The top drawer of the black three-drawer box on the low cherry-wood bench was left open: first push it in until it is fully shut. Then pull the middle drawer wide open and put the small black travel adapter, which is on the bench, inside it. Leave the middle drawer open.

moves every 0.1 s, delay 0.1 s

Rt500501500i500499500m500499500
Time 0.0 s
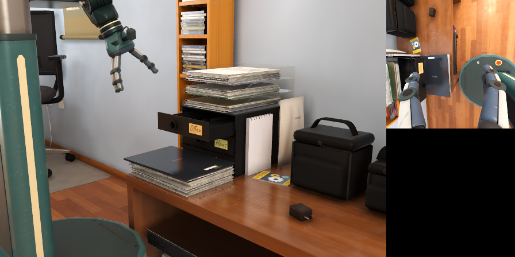C513 R463526520544590497433531433106t500437622i510562623m490562623e438422500

R501500501500498500500t500509500i500491500m500491500
R503500502501496500500t500512500i500488500m500488500
R507501503502492500500t500511500i500489500m500489500
R510501505503488499500t500509499i500490499m500490499
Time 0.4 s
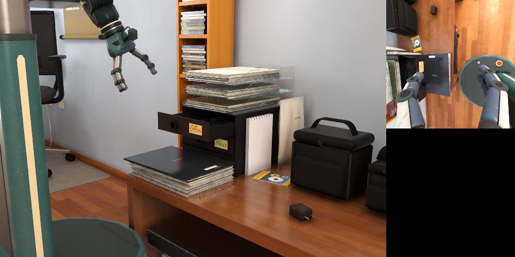C513 R464526521544590500436531430092t500446623i510553624m490553624e439422500

R513501507503485499500t500507499i500490499m500490499
R514501509503483499500t500506500i500489500m500489500
R513502512503482498500t500506500i500489500m500489500
R512502514503482498500t500506500i500495500m500495500
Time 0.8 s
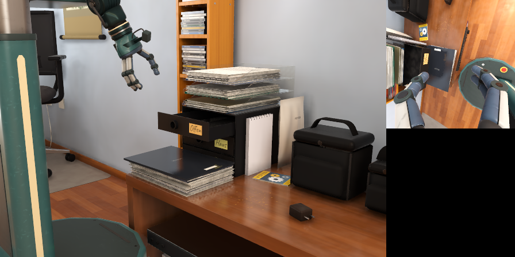C513 R469527525543589514454536419073t500454622i510541623m490541623e446422498

R511501516503482498500t500507500i500495500m500495500
R511500519503482498500t500501500i500499500m500499500
R510500522503482497500t500504501i500492500m500492500
R508501525502482496500t500501500i500499500m500499500
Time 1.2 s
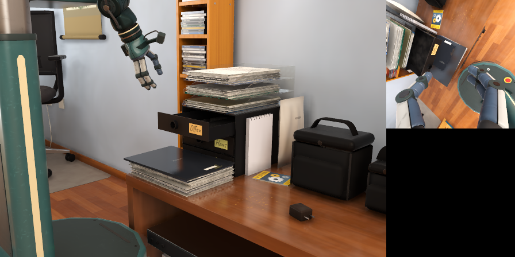C513 R474527533540587530479540411062t500459622i510536623m490536623e456423498

R507500528502483496500t500504500
R505499532502483496500t500503500i500499500m500499500
R503499535502483495500t500511499i500492499m500492499e518505520
R501499538502483494500t500502500i500499500m500499500
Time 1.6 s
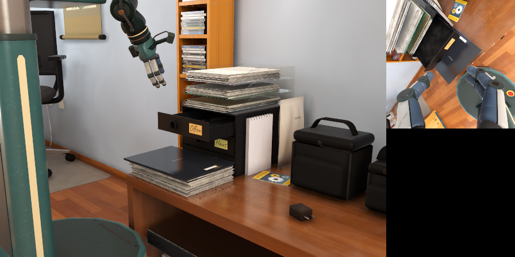C513 R477527546535584542505543410056t500463623i510534623m490534623e465426502

R499498540502483494500i500503500m500503500
R498497541503483493500t500496500
R497497540504484493500
R496497537504485494500
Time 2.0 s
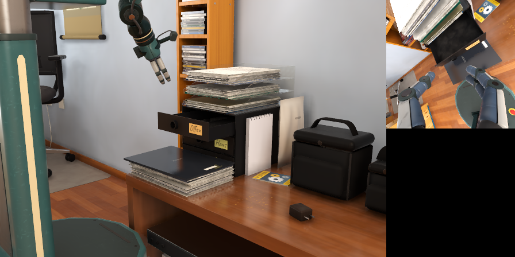C513 R476526563531579554532545416055t500465622i510534623m490534623e472429513

R496497529503488495500
R497498519502492496500
R497499510502495498500
R498499504
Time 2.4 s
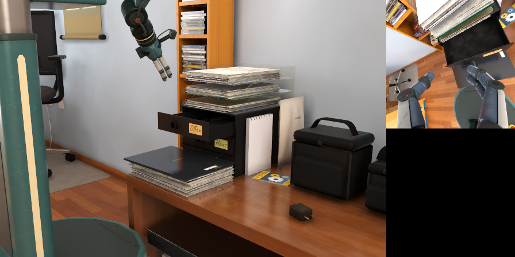C513 R475525575526575561547545424057t500464622i510535623m490535623e478431522

hold
hold
R500500499
R500502499
R499505499
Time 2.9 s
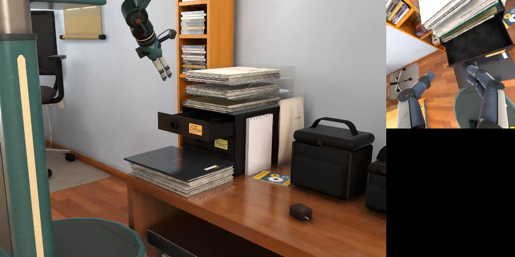C513 R474525575526574562548546425057t500464622i510535623m490535623e478431523

R499511499e496510501
R500517500e497516502
R500521500e499521501
R500525500e499525500
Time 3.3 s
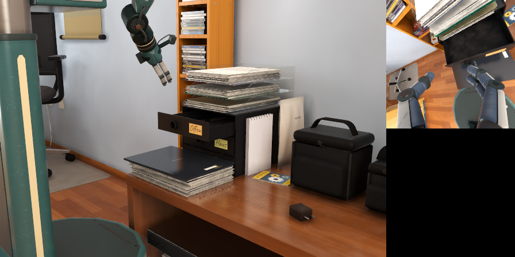C513 R474530575526574562548546425057t500464622i510535623m490535623e477436523

R500526499e499527499
R499524500e500525499
R499523500e500524500
R500522500e499523500
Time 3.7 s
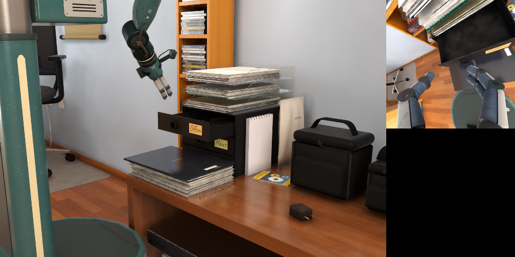C513 R474541575526574562548546425057t500464622i510535623m490535623e477447523

R500522499e499522500
R500523499e499523499
R499522500e500523499
R500522500e500523500
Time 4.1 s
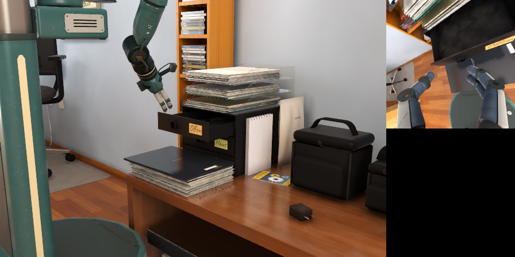C513 R474551575526574562548546425057t500464622i510535623m490535623e477457523

R500521500e499522500
R499522500e499523500
R499522500e499523499
R500522499e500523500
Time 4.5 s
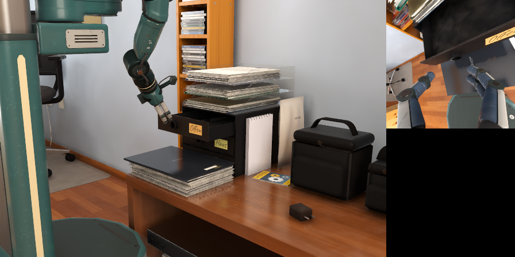C513 R474561575526574562548546425057t500464622i510535623m490535623e477467523

R500521499e500522500
R500519500e500520500
R500514500e499515500
R499508500e499509500
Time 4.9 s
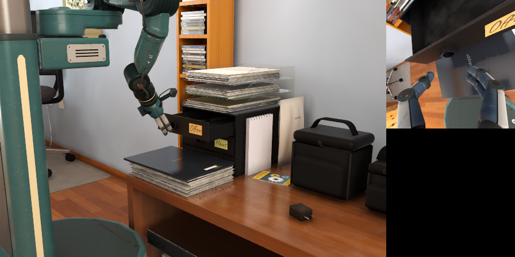C513 R474571575526574562548546425057t500464622i510535623m490535623e477476523

R499503500
hold
hold
hold
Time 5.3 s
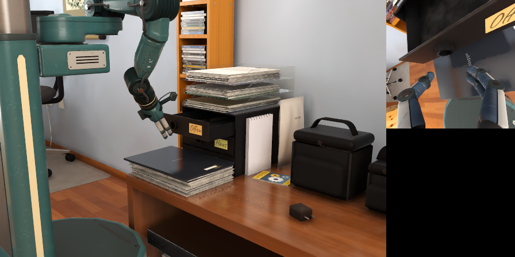C513 R474573575526574562548546425057t500464622i510535623m490535623e477478523

R505499505501501499500
R511499510501501498500
R515499514502501497500
R517498517502502497500
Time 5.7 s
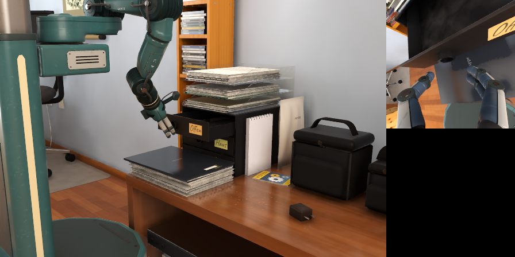C513 R477572578527573563548546425057t500464622i510535623m490535623e479478527

R518499519503502497500
R520500520503502496500
R525500523504502495500
R530500528505503495500
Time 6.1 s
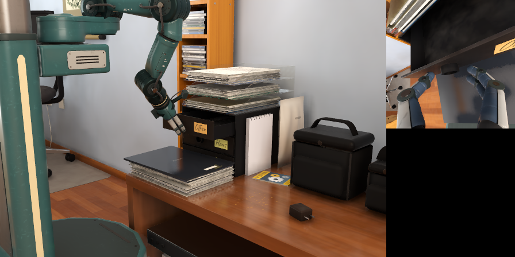C513 R486572587532569565549547426057t500464622i510535623m490535623e485479540

R530501529505503495500
R528501527505503495500
R521500520503502496500
R514499512
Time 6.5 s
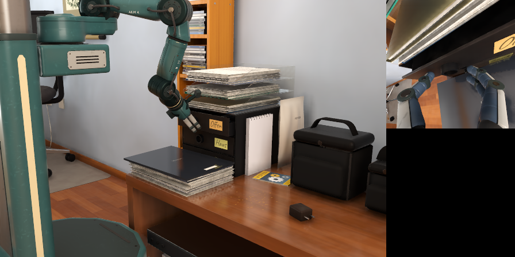C513 R499572599539562568549549428057t500464622i510535623m490535623e487481557

R508499507501501499500
R505500504
R504500503
R503500502
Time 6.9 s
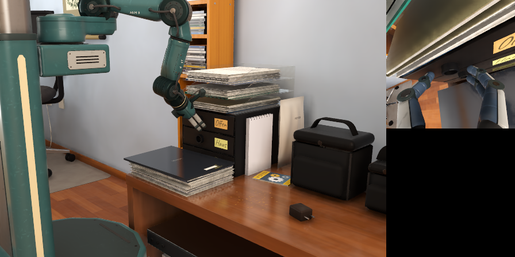C513 R502572602540560569549549428057t500464622i510535623m490535623e487481562

hold
hold
R497499496
R492501492
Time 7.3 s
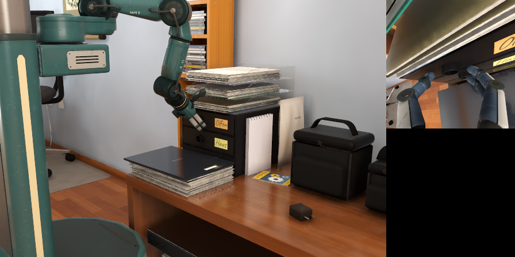C513 R502572603540560569550549428057t500464622i510535623m490535623e487481563

R488511488e496513486
R487522487500500500500e495524484
R491532492e495533491
R498536498
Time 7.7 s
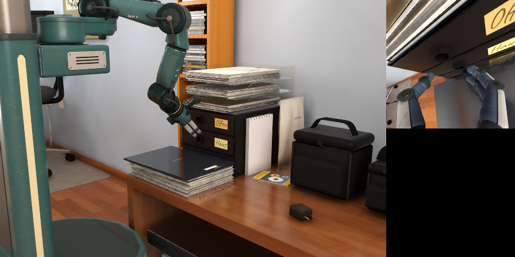C513 R498579598541560569549549428057t500464622i510535623m490535623e486487557

R506529506
R512516510
R511506510
R507501507
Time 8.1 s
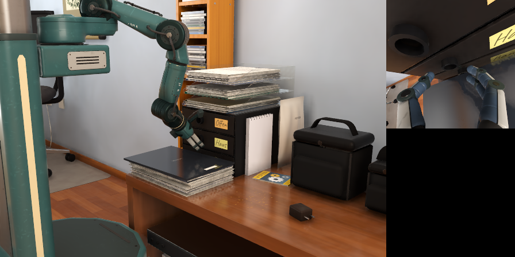C513 R501590601540560569549549428057t500464622i510535623m490535623e485498560

R504500503
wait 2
R500499500
Rt500504500i500496500m500496500
Rt500512500i500488500m500488500
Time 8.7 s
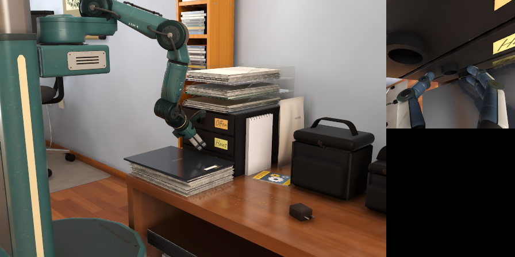C513 R502590603540560569549549428057t500464622i510535623m490535623e485498563

Rt500512500i500488500m500488500
Rt500512500i500488500m500488500
Rt500512500i500488500m500488500
Rt500503500i500499500m500499500
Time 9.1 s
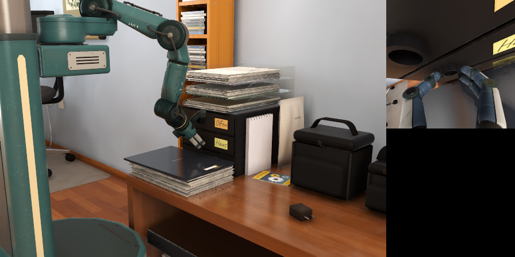C513 R503590603540560569549549428033t500476622i510524623m490523623e485498563

Rt500503499i500497499m500499499
Rt500506497i500494497m500498498
R499500499t500508496i500492497m500495498
R495500495t500510497i500490498m500493499
R489499490
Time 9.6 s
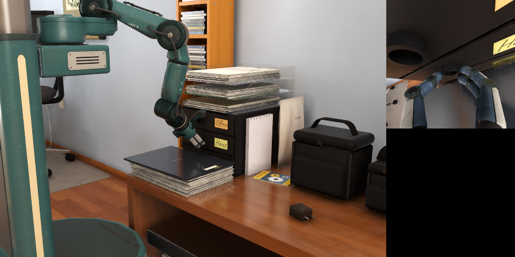C513 R503590603540560569549549428027t500479622i510523623m490518622e485498563

R483499484499500501500m500497500
R478499478498499502500i500489498
R473499473497498503500t500509497i500488497m500498499
R470499471497497505500t500510497i500487497
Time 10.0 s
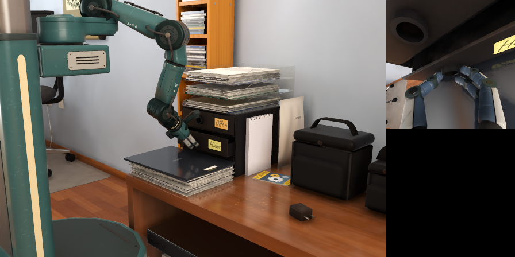C513 R496590596540562568549548427024t500480622i510523623m490514621e485498555

R469499470496497505500t500511497
R468499469496498505500e486497451
R468499469496498505500i500488497
R468499469496497505500
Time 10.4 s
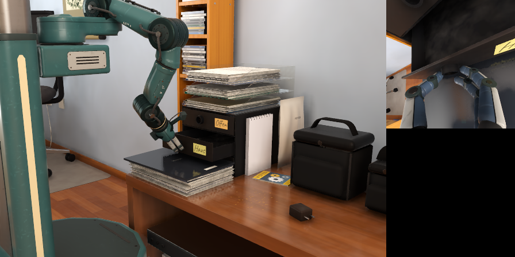C513 R482589583533568565548547426023t500480622i510523623m490512621e482497535

R469499470496497505500
R472499472496497505500
R478500478497498504500
R486500485498499503500
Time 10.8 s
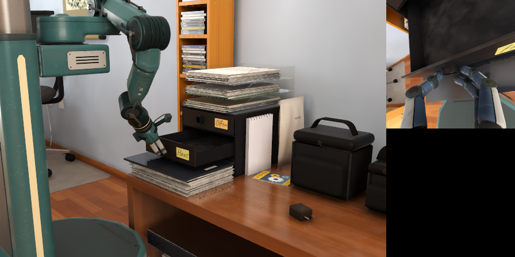C513 R469589571527574562548545425023t500480622i510523623m490512621e470497513

R493500492
hold
hold
R500500499
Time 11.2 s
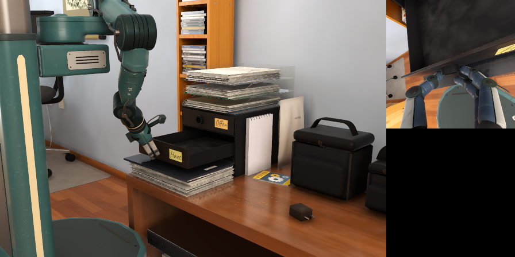C513 R465589567525576561548545424023t500480622i510523623m490512621e465496508

Rt500508498i500491498
R499500498t500503499i500497499
R498499497t500499500i500501500m500501500
R497494494t500498500i500502500m500502500
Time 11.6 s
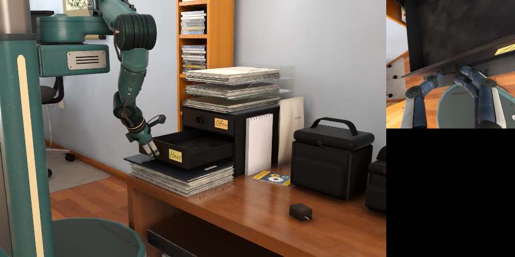C513 R465589567524576560548545424024t500479622i510523623m490512621e465496507

R497487491t500497500i500504500m500504500
R500478483500502500500t500497499i500505500m500505500
R506473475499505500500t500488499i500512500m500517502e493468485
R518475470498510500500t500481500i500518500m500525503
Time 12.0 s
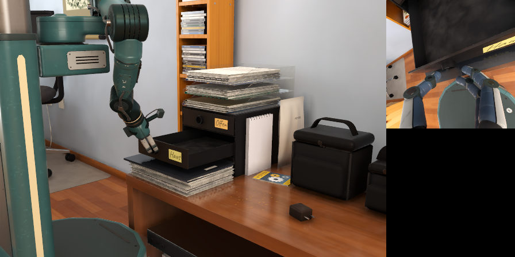C513 R465582561526576559546545423032t500475622i510527623m490516621e461491502

R530481468497514500500t500480500i500519500m500527502
R536484468496516499500i500512499
R538484468495518499500m500511500
R538483471495518499500
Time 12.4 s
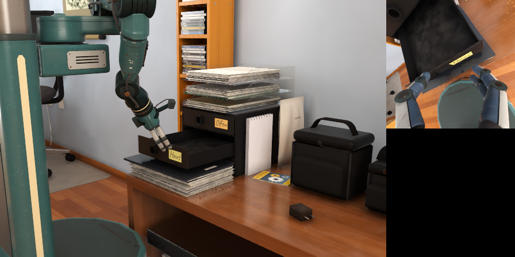C513 R478574547537579549529540413074t500455622i510545623m490542623e466477500

R538482474496518498500i500501500m500502500
R539481477496518498500e515473524
R539481479495518499500
R539481482495518499500
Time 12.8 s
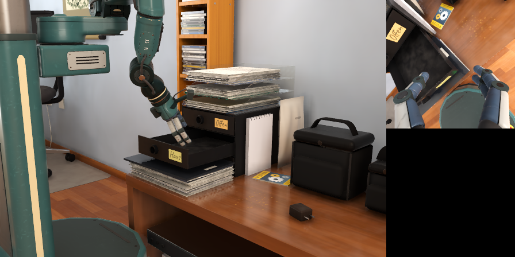C513 R496566536549581532505534406078t500454622i510546623m490545623e473465508

R539480483495518498500
R540480484495518498500
R539480484495518499500
R539481484495518499500
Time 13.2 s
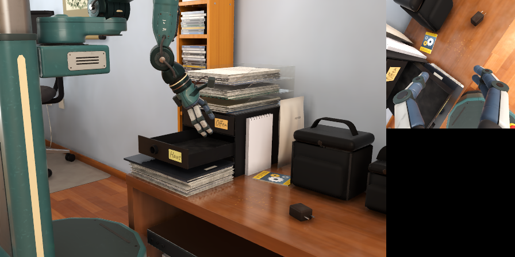C513 R513558528556582512480527406078t500454622i510546623m490546623e479455521

R540482484495518499500
R541485483495518499500
R541487482495518499500
R541490481495518499500
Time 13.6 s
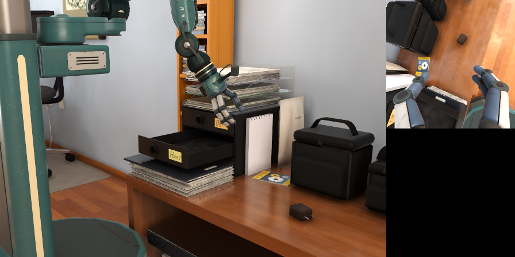C513 R531551521557582491455522413078t500454622i510546623m490546623e482450533

R540493481495517499500
R533497484496514499500
R527499488497511499500
R523500488497510499500
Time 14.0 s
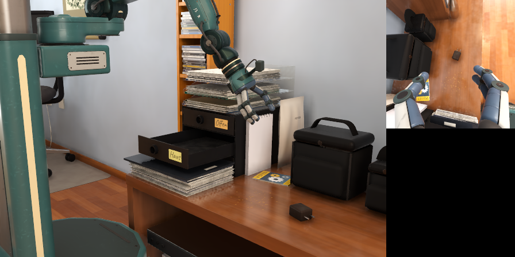C513 R548548513554580474437518425078t500454622i510546623m490546623e486455541

R523502487497510499500
R528503484497512499500
R531502483496513499500
R525502487497511500500
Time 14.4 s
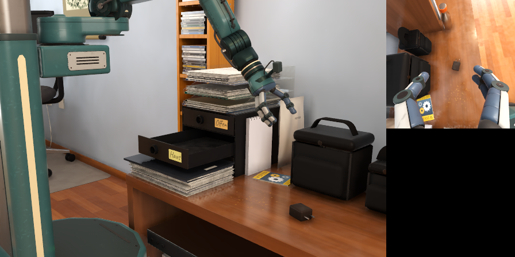C513 R560549507550578461425515435078t500454622i510546623m490546623e495459538

R517501493499507500500
R509499498500504500500
R503499500
hold
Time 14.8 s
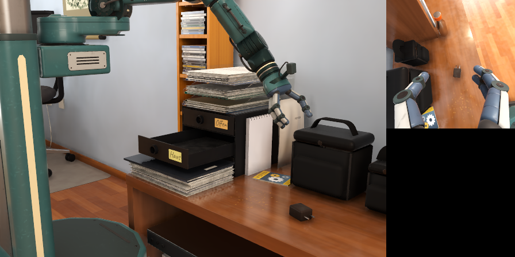C513 R566550504545577455419514443078t500454622i510546623m490546623e500465536

hold
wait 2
R499498500
R498498500
R498498500
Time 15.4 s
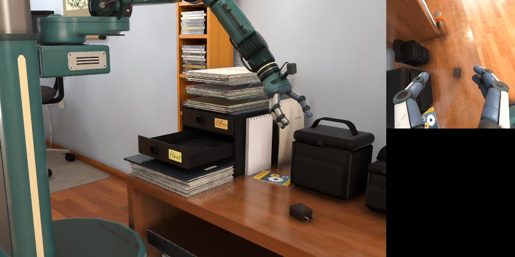C513 R566550504545577455419514442078t500454622i510546623m490546623e500466536

hold
hold
hold
R499501500
R499506500e500507501
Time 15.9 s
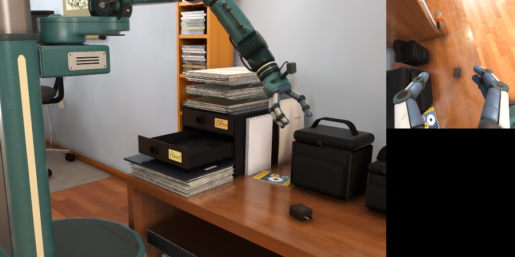C513 R566550504545577455419514442078t500454622i510546623m490546623e500465536

R499512500e500513501
R499517501e500518501
R499521500e501522500
R499519500e501520499
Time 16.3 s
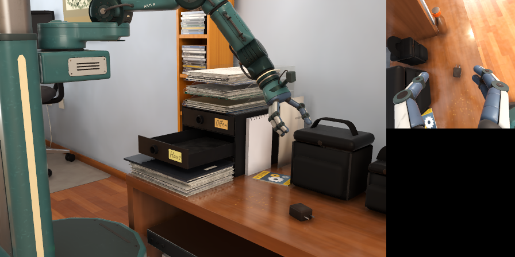C513 R566556504545577455419514442078t500454622i510546623m490546623e500471536

R499518500e500519500
R499517500e500518500
R499516501e500517500
R499517499e500519499
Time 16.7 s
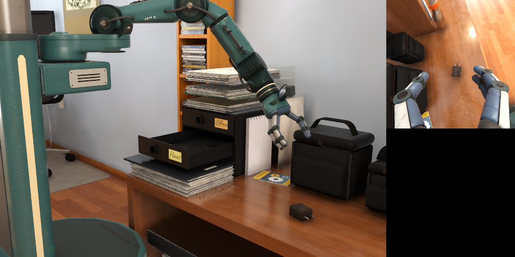C513 R566565504545577455419514442078t500454622i510546623m490546623e500479536

R499519500e500521500
R499520500e499521501
R499519501e500520501
R499517500e500518500
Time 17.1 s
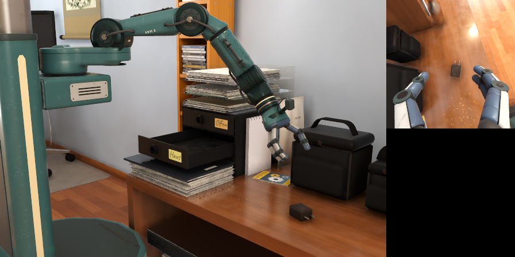C513 R566574504545577455419514442078t500454622i510546623m490546623e500488536

R499516499e500517499
R499516500e500518500
R499518500e500519500
R499517500e500518500
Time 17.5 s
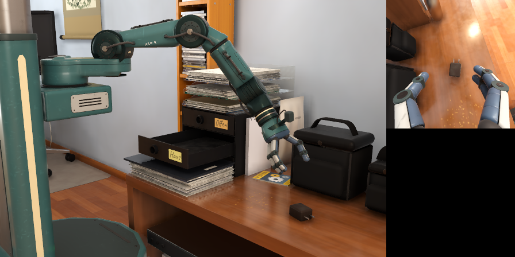C513 R566581504545577455419514442078t500454622i510546623m490546623e500496536

R499515500e500517500
R499518500e500519500
R499517500e500518500
R499515500e500516500
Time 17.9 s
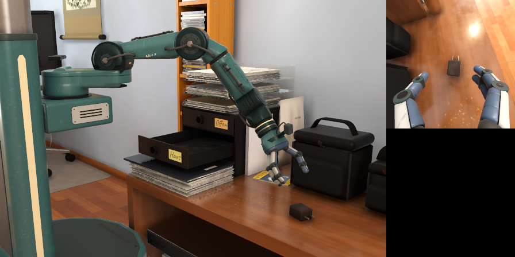C513 R566590504545577455419514442078t500454622i510546623m490546623e500504536

R499514500e500516500
R499515500e499517501
R499512500e499514500
R499506500e499508500
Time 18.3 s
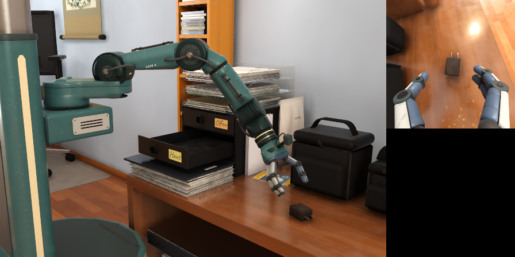C513 R566596504545577455419514443078t500454622i510546623m490546623e500511536

Re499503501
hold
hold
hold
hold
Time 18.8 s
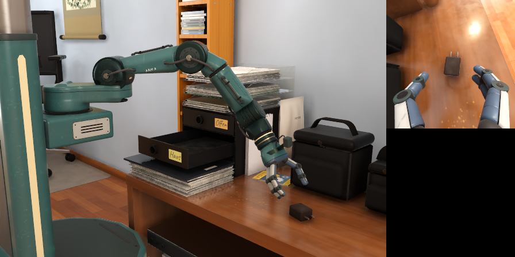C513 R566597504545577455419514442078t500454622i510546623m490546623e500513536

R503507497498499502500t500509500i500492500m500493500
R506516494497498505500t500513500i500488500m500489500
R508522491497498506500i500488500m500489500
R508524491497498505500i500488500m500489500
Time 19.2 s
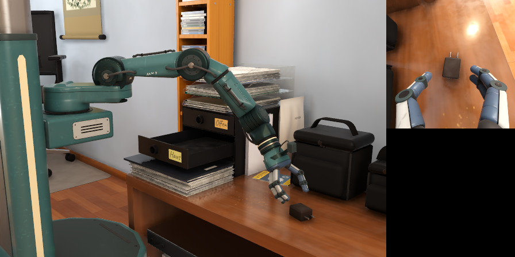C513 R568602502542578454420508441062t500462622i510539623m490539623e501518535

R506522493498499503500t500503500i500488500m500488500
R504517495t500503500i500488500m500488500
R502509497t500506500i500488500m500488500
Rt500511500i500495500m500494500
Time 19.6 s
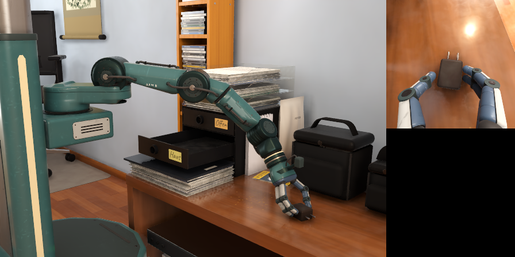C513 R570611499539579452420503440044t500467622i510526623m490526624e501532532

Rt500512500i500495500m500494500
Rt500503499i500496499m500497499
Rt500508498i500489497m500491497
Rt500514495i500483495m500485495
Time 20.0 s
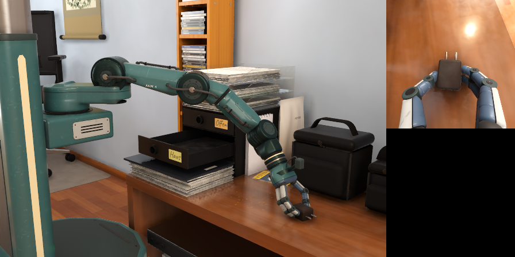C513 R571611499539579452420504440037t500472623i510524624m490523624e501534532

R499498500t500517495i500484495
R498492502t500519494i500484495m500485496
R496483504500499500500
R492470508i500484495
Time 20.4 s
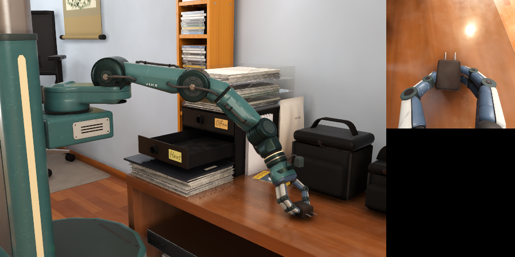C513 R570609500540579453420504439035t500472622i510522623m490521623e501532532

R487459513500499500500
R479459521500498500500
R472464529500498500500
R467471534500498501500
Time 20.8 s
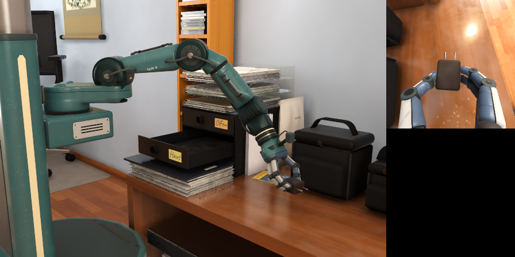C513 R564593507541578454422504437035t500472622i510522623m490521623e500511537

R465476537500498501500
R464479537500498501500
R464480537500498500500e479469523
R464480538500498500500e478471522
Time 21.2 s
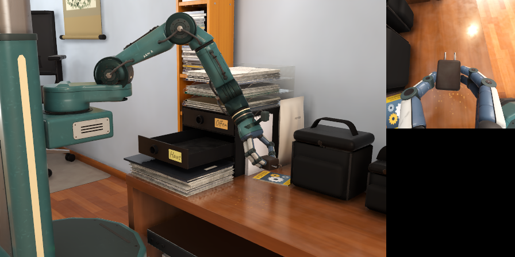C513 R549583523543579455425504434035t500472622i510522623m490521623e492494548

R465480537500498501500
R465480538500497501500
R464482538
R463485539500498500500
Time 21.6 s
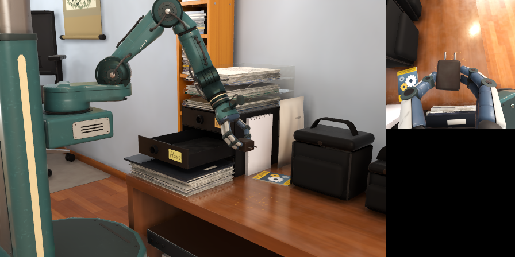C513 R534574539545579457428504431035t500472622i510522623m490521623e481482557

R463488540500497500500
R463493540500497501500
R463497540499498501500
R463500540499498501500
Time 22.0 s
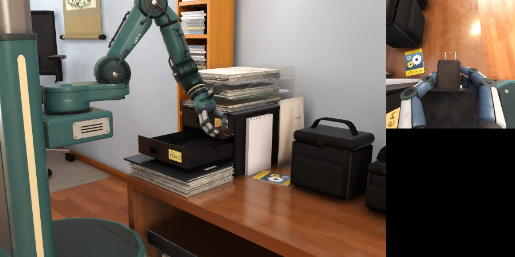C513 R518570556546579459430504428035t500472622i510522623m490521623e468475568

R463502539500497500500
R466510537500497500500
R470519532500498501500
R480530522500498501500
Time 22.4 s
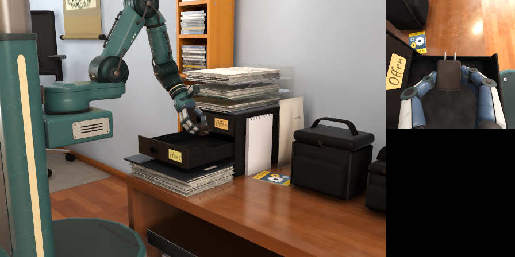C513 R503573573548578461434504425035t500472622i510522623m490521623e459474581

R489537511
R495533504
R497525502
R499517500
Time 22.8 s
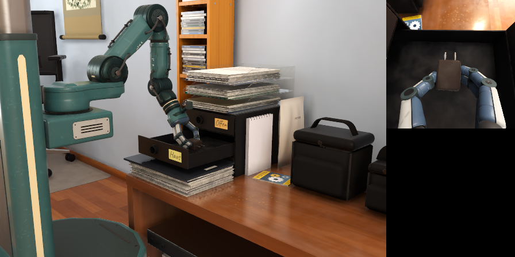C513 R498587578548578461434503425035t500472622i510522623m490521623e465484594

R500511499
R500505499
hold
hold
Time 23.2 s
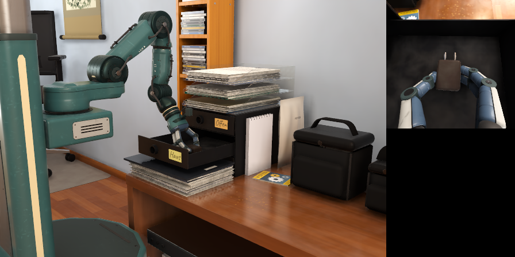C513 R498591578548578461434503425035t500472622i510522623m490521623e468489597

hold
hold
R501500498
hold
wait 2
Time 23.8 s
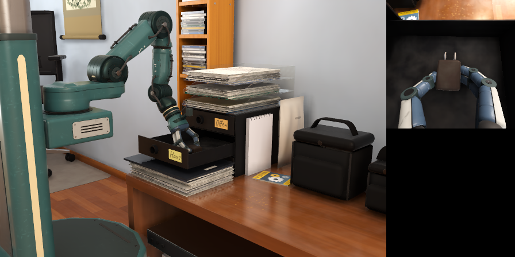C513 R498591577548579461434503425035t500472622i510522623m490521623e468489597

Rt500509498i500492498m500492498
R500499499t500499500i500499500m500499500
R500498499t500499500i500502500m500502500
R500496499t500498500i500503500m500503500
R499491500t500497500i500504500m500504500
R498485501t500492500i500511500m500512500
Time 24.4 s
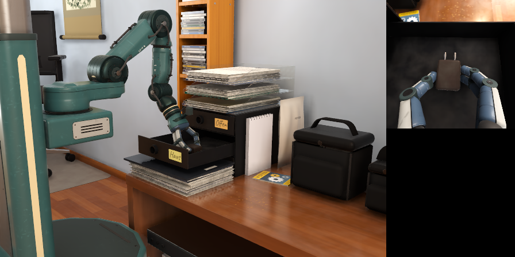C513 R498590577548579461434503425040t500469622i510524623m490523623e468489596

R497476502t500485500i500518500m500519500
R495468503t500483500i500520500m500521500
R492462505t500489500
R490459507t500495500
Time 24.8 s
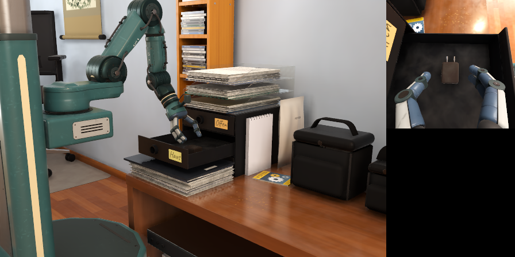C513 R496579579548579462435503424072t500455622i510541624m490541624e460480592

R491461507500500500500
R491465506
R494474504
R496485503
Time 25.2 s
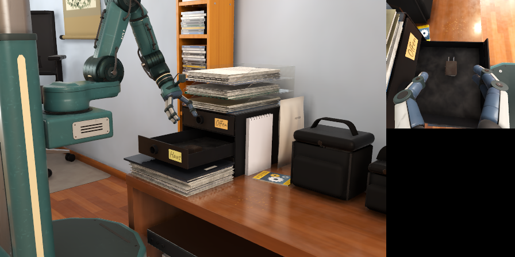C513 R492563582549579462435504424079t500452622i510546623m490546624e444470583

R499493501
hold
hold
hold
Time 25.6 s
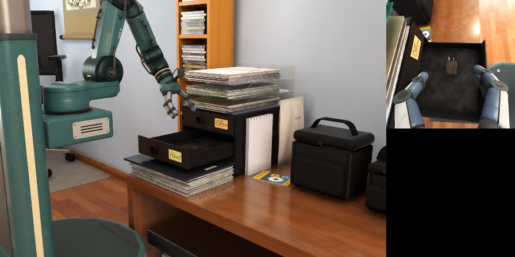C513 R492560583548579462435503424079t500452622i510546623m490546623e441468580

hold
hold
hold
hold
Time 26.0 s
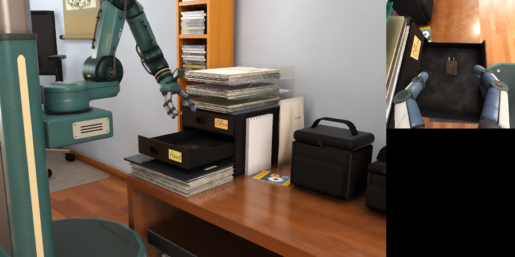C513 R492560583548579462435503424079t500452622i510546623m490546623e441468581

hold
hold
hold
hold
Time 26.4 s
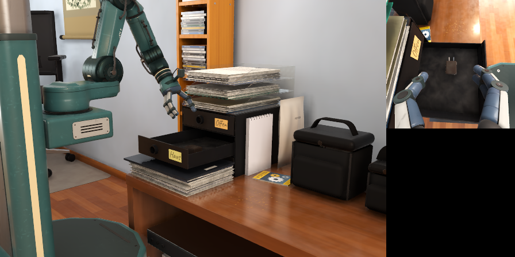C513 R492560583548579462435503424079t500452622i510546623m490546623e441468581

done
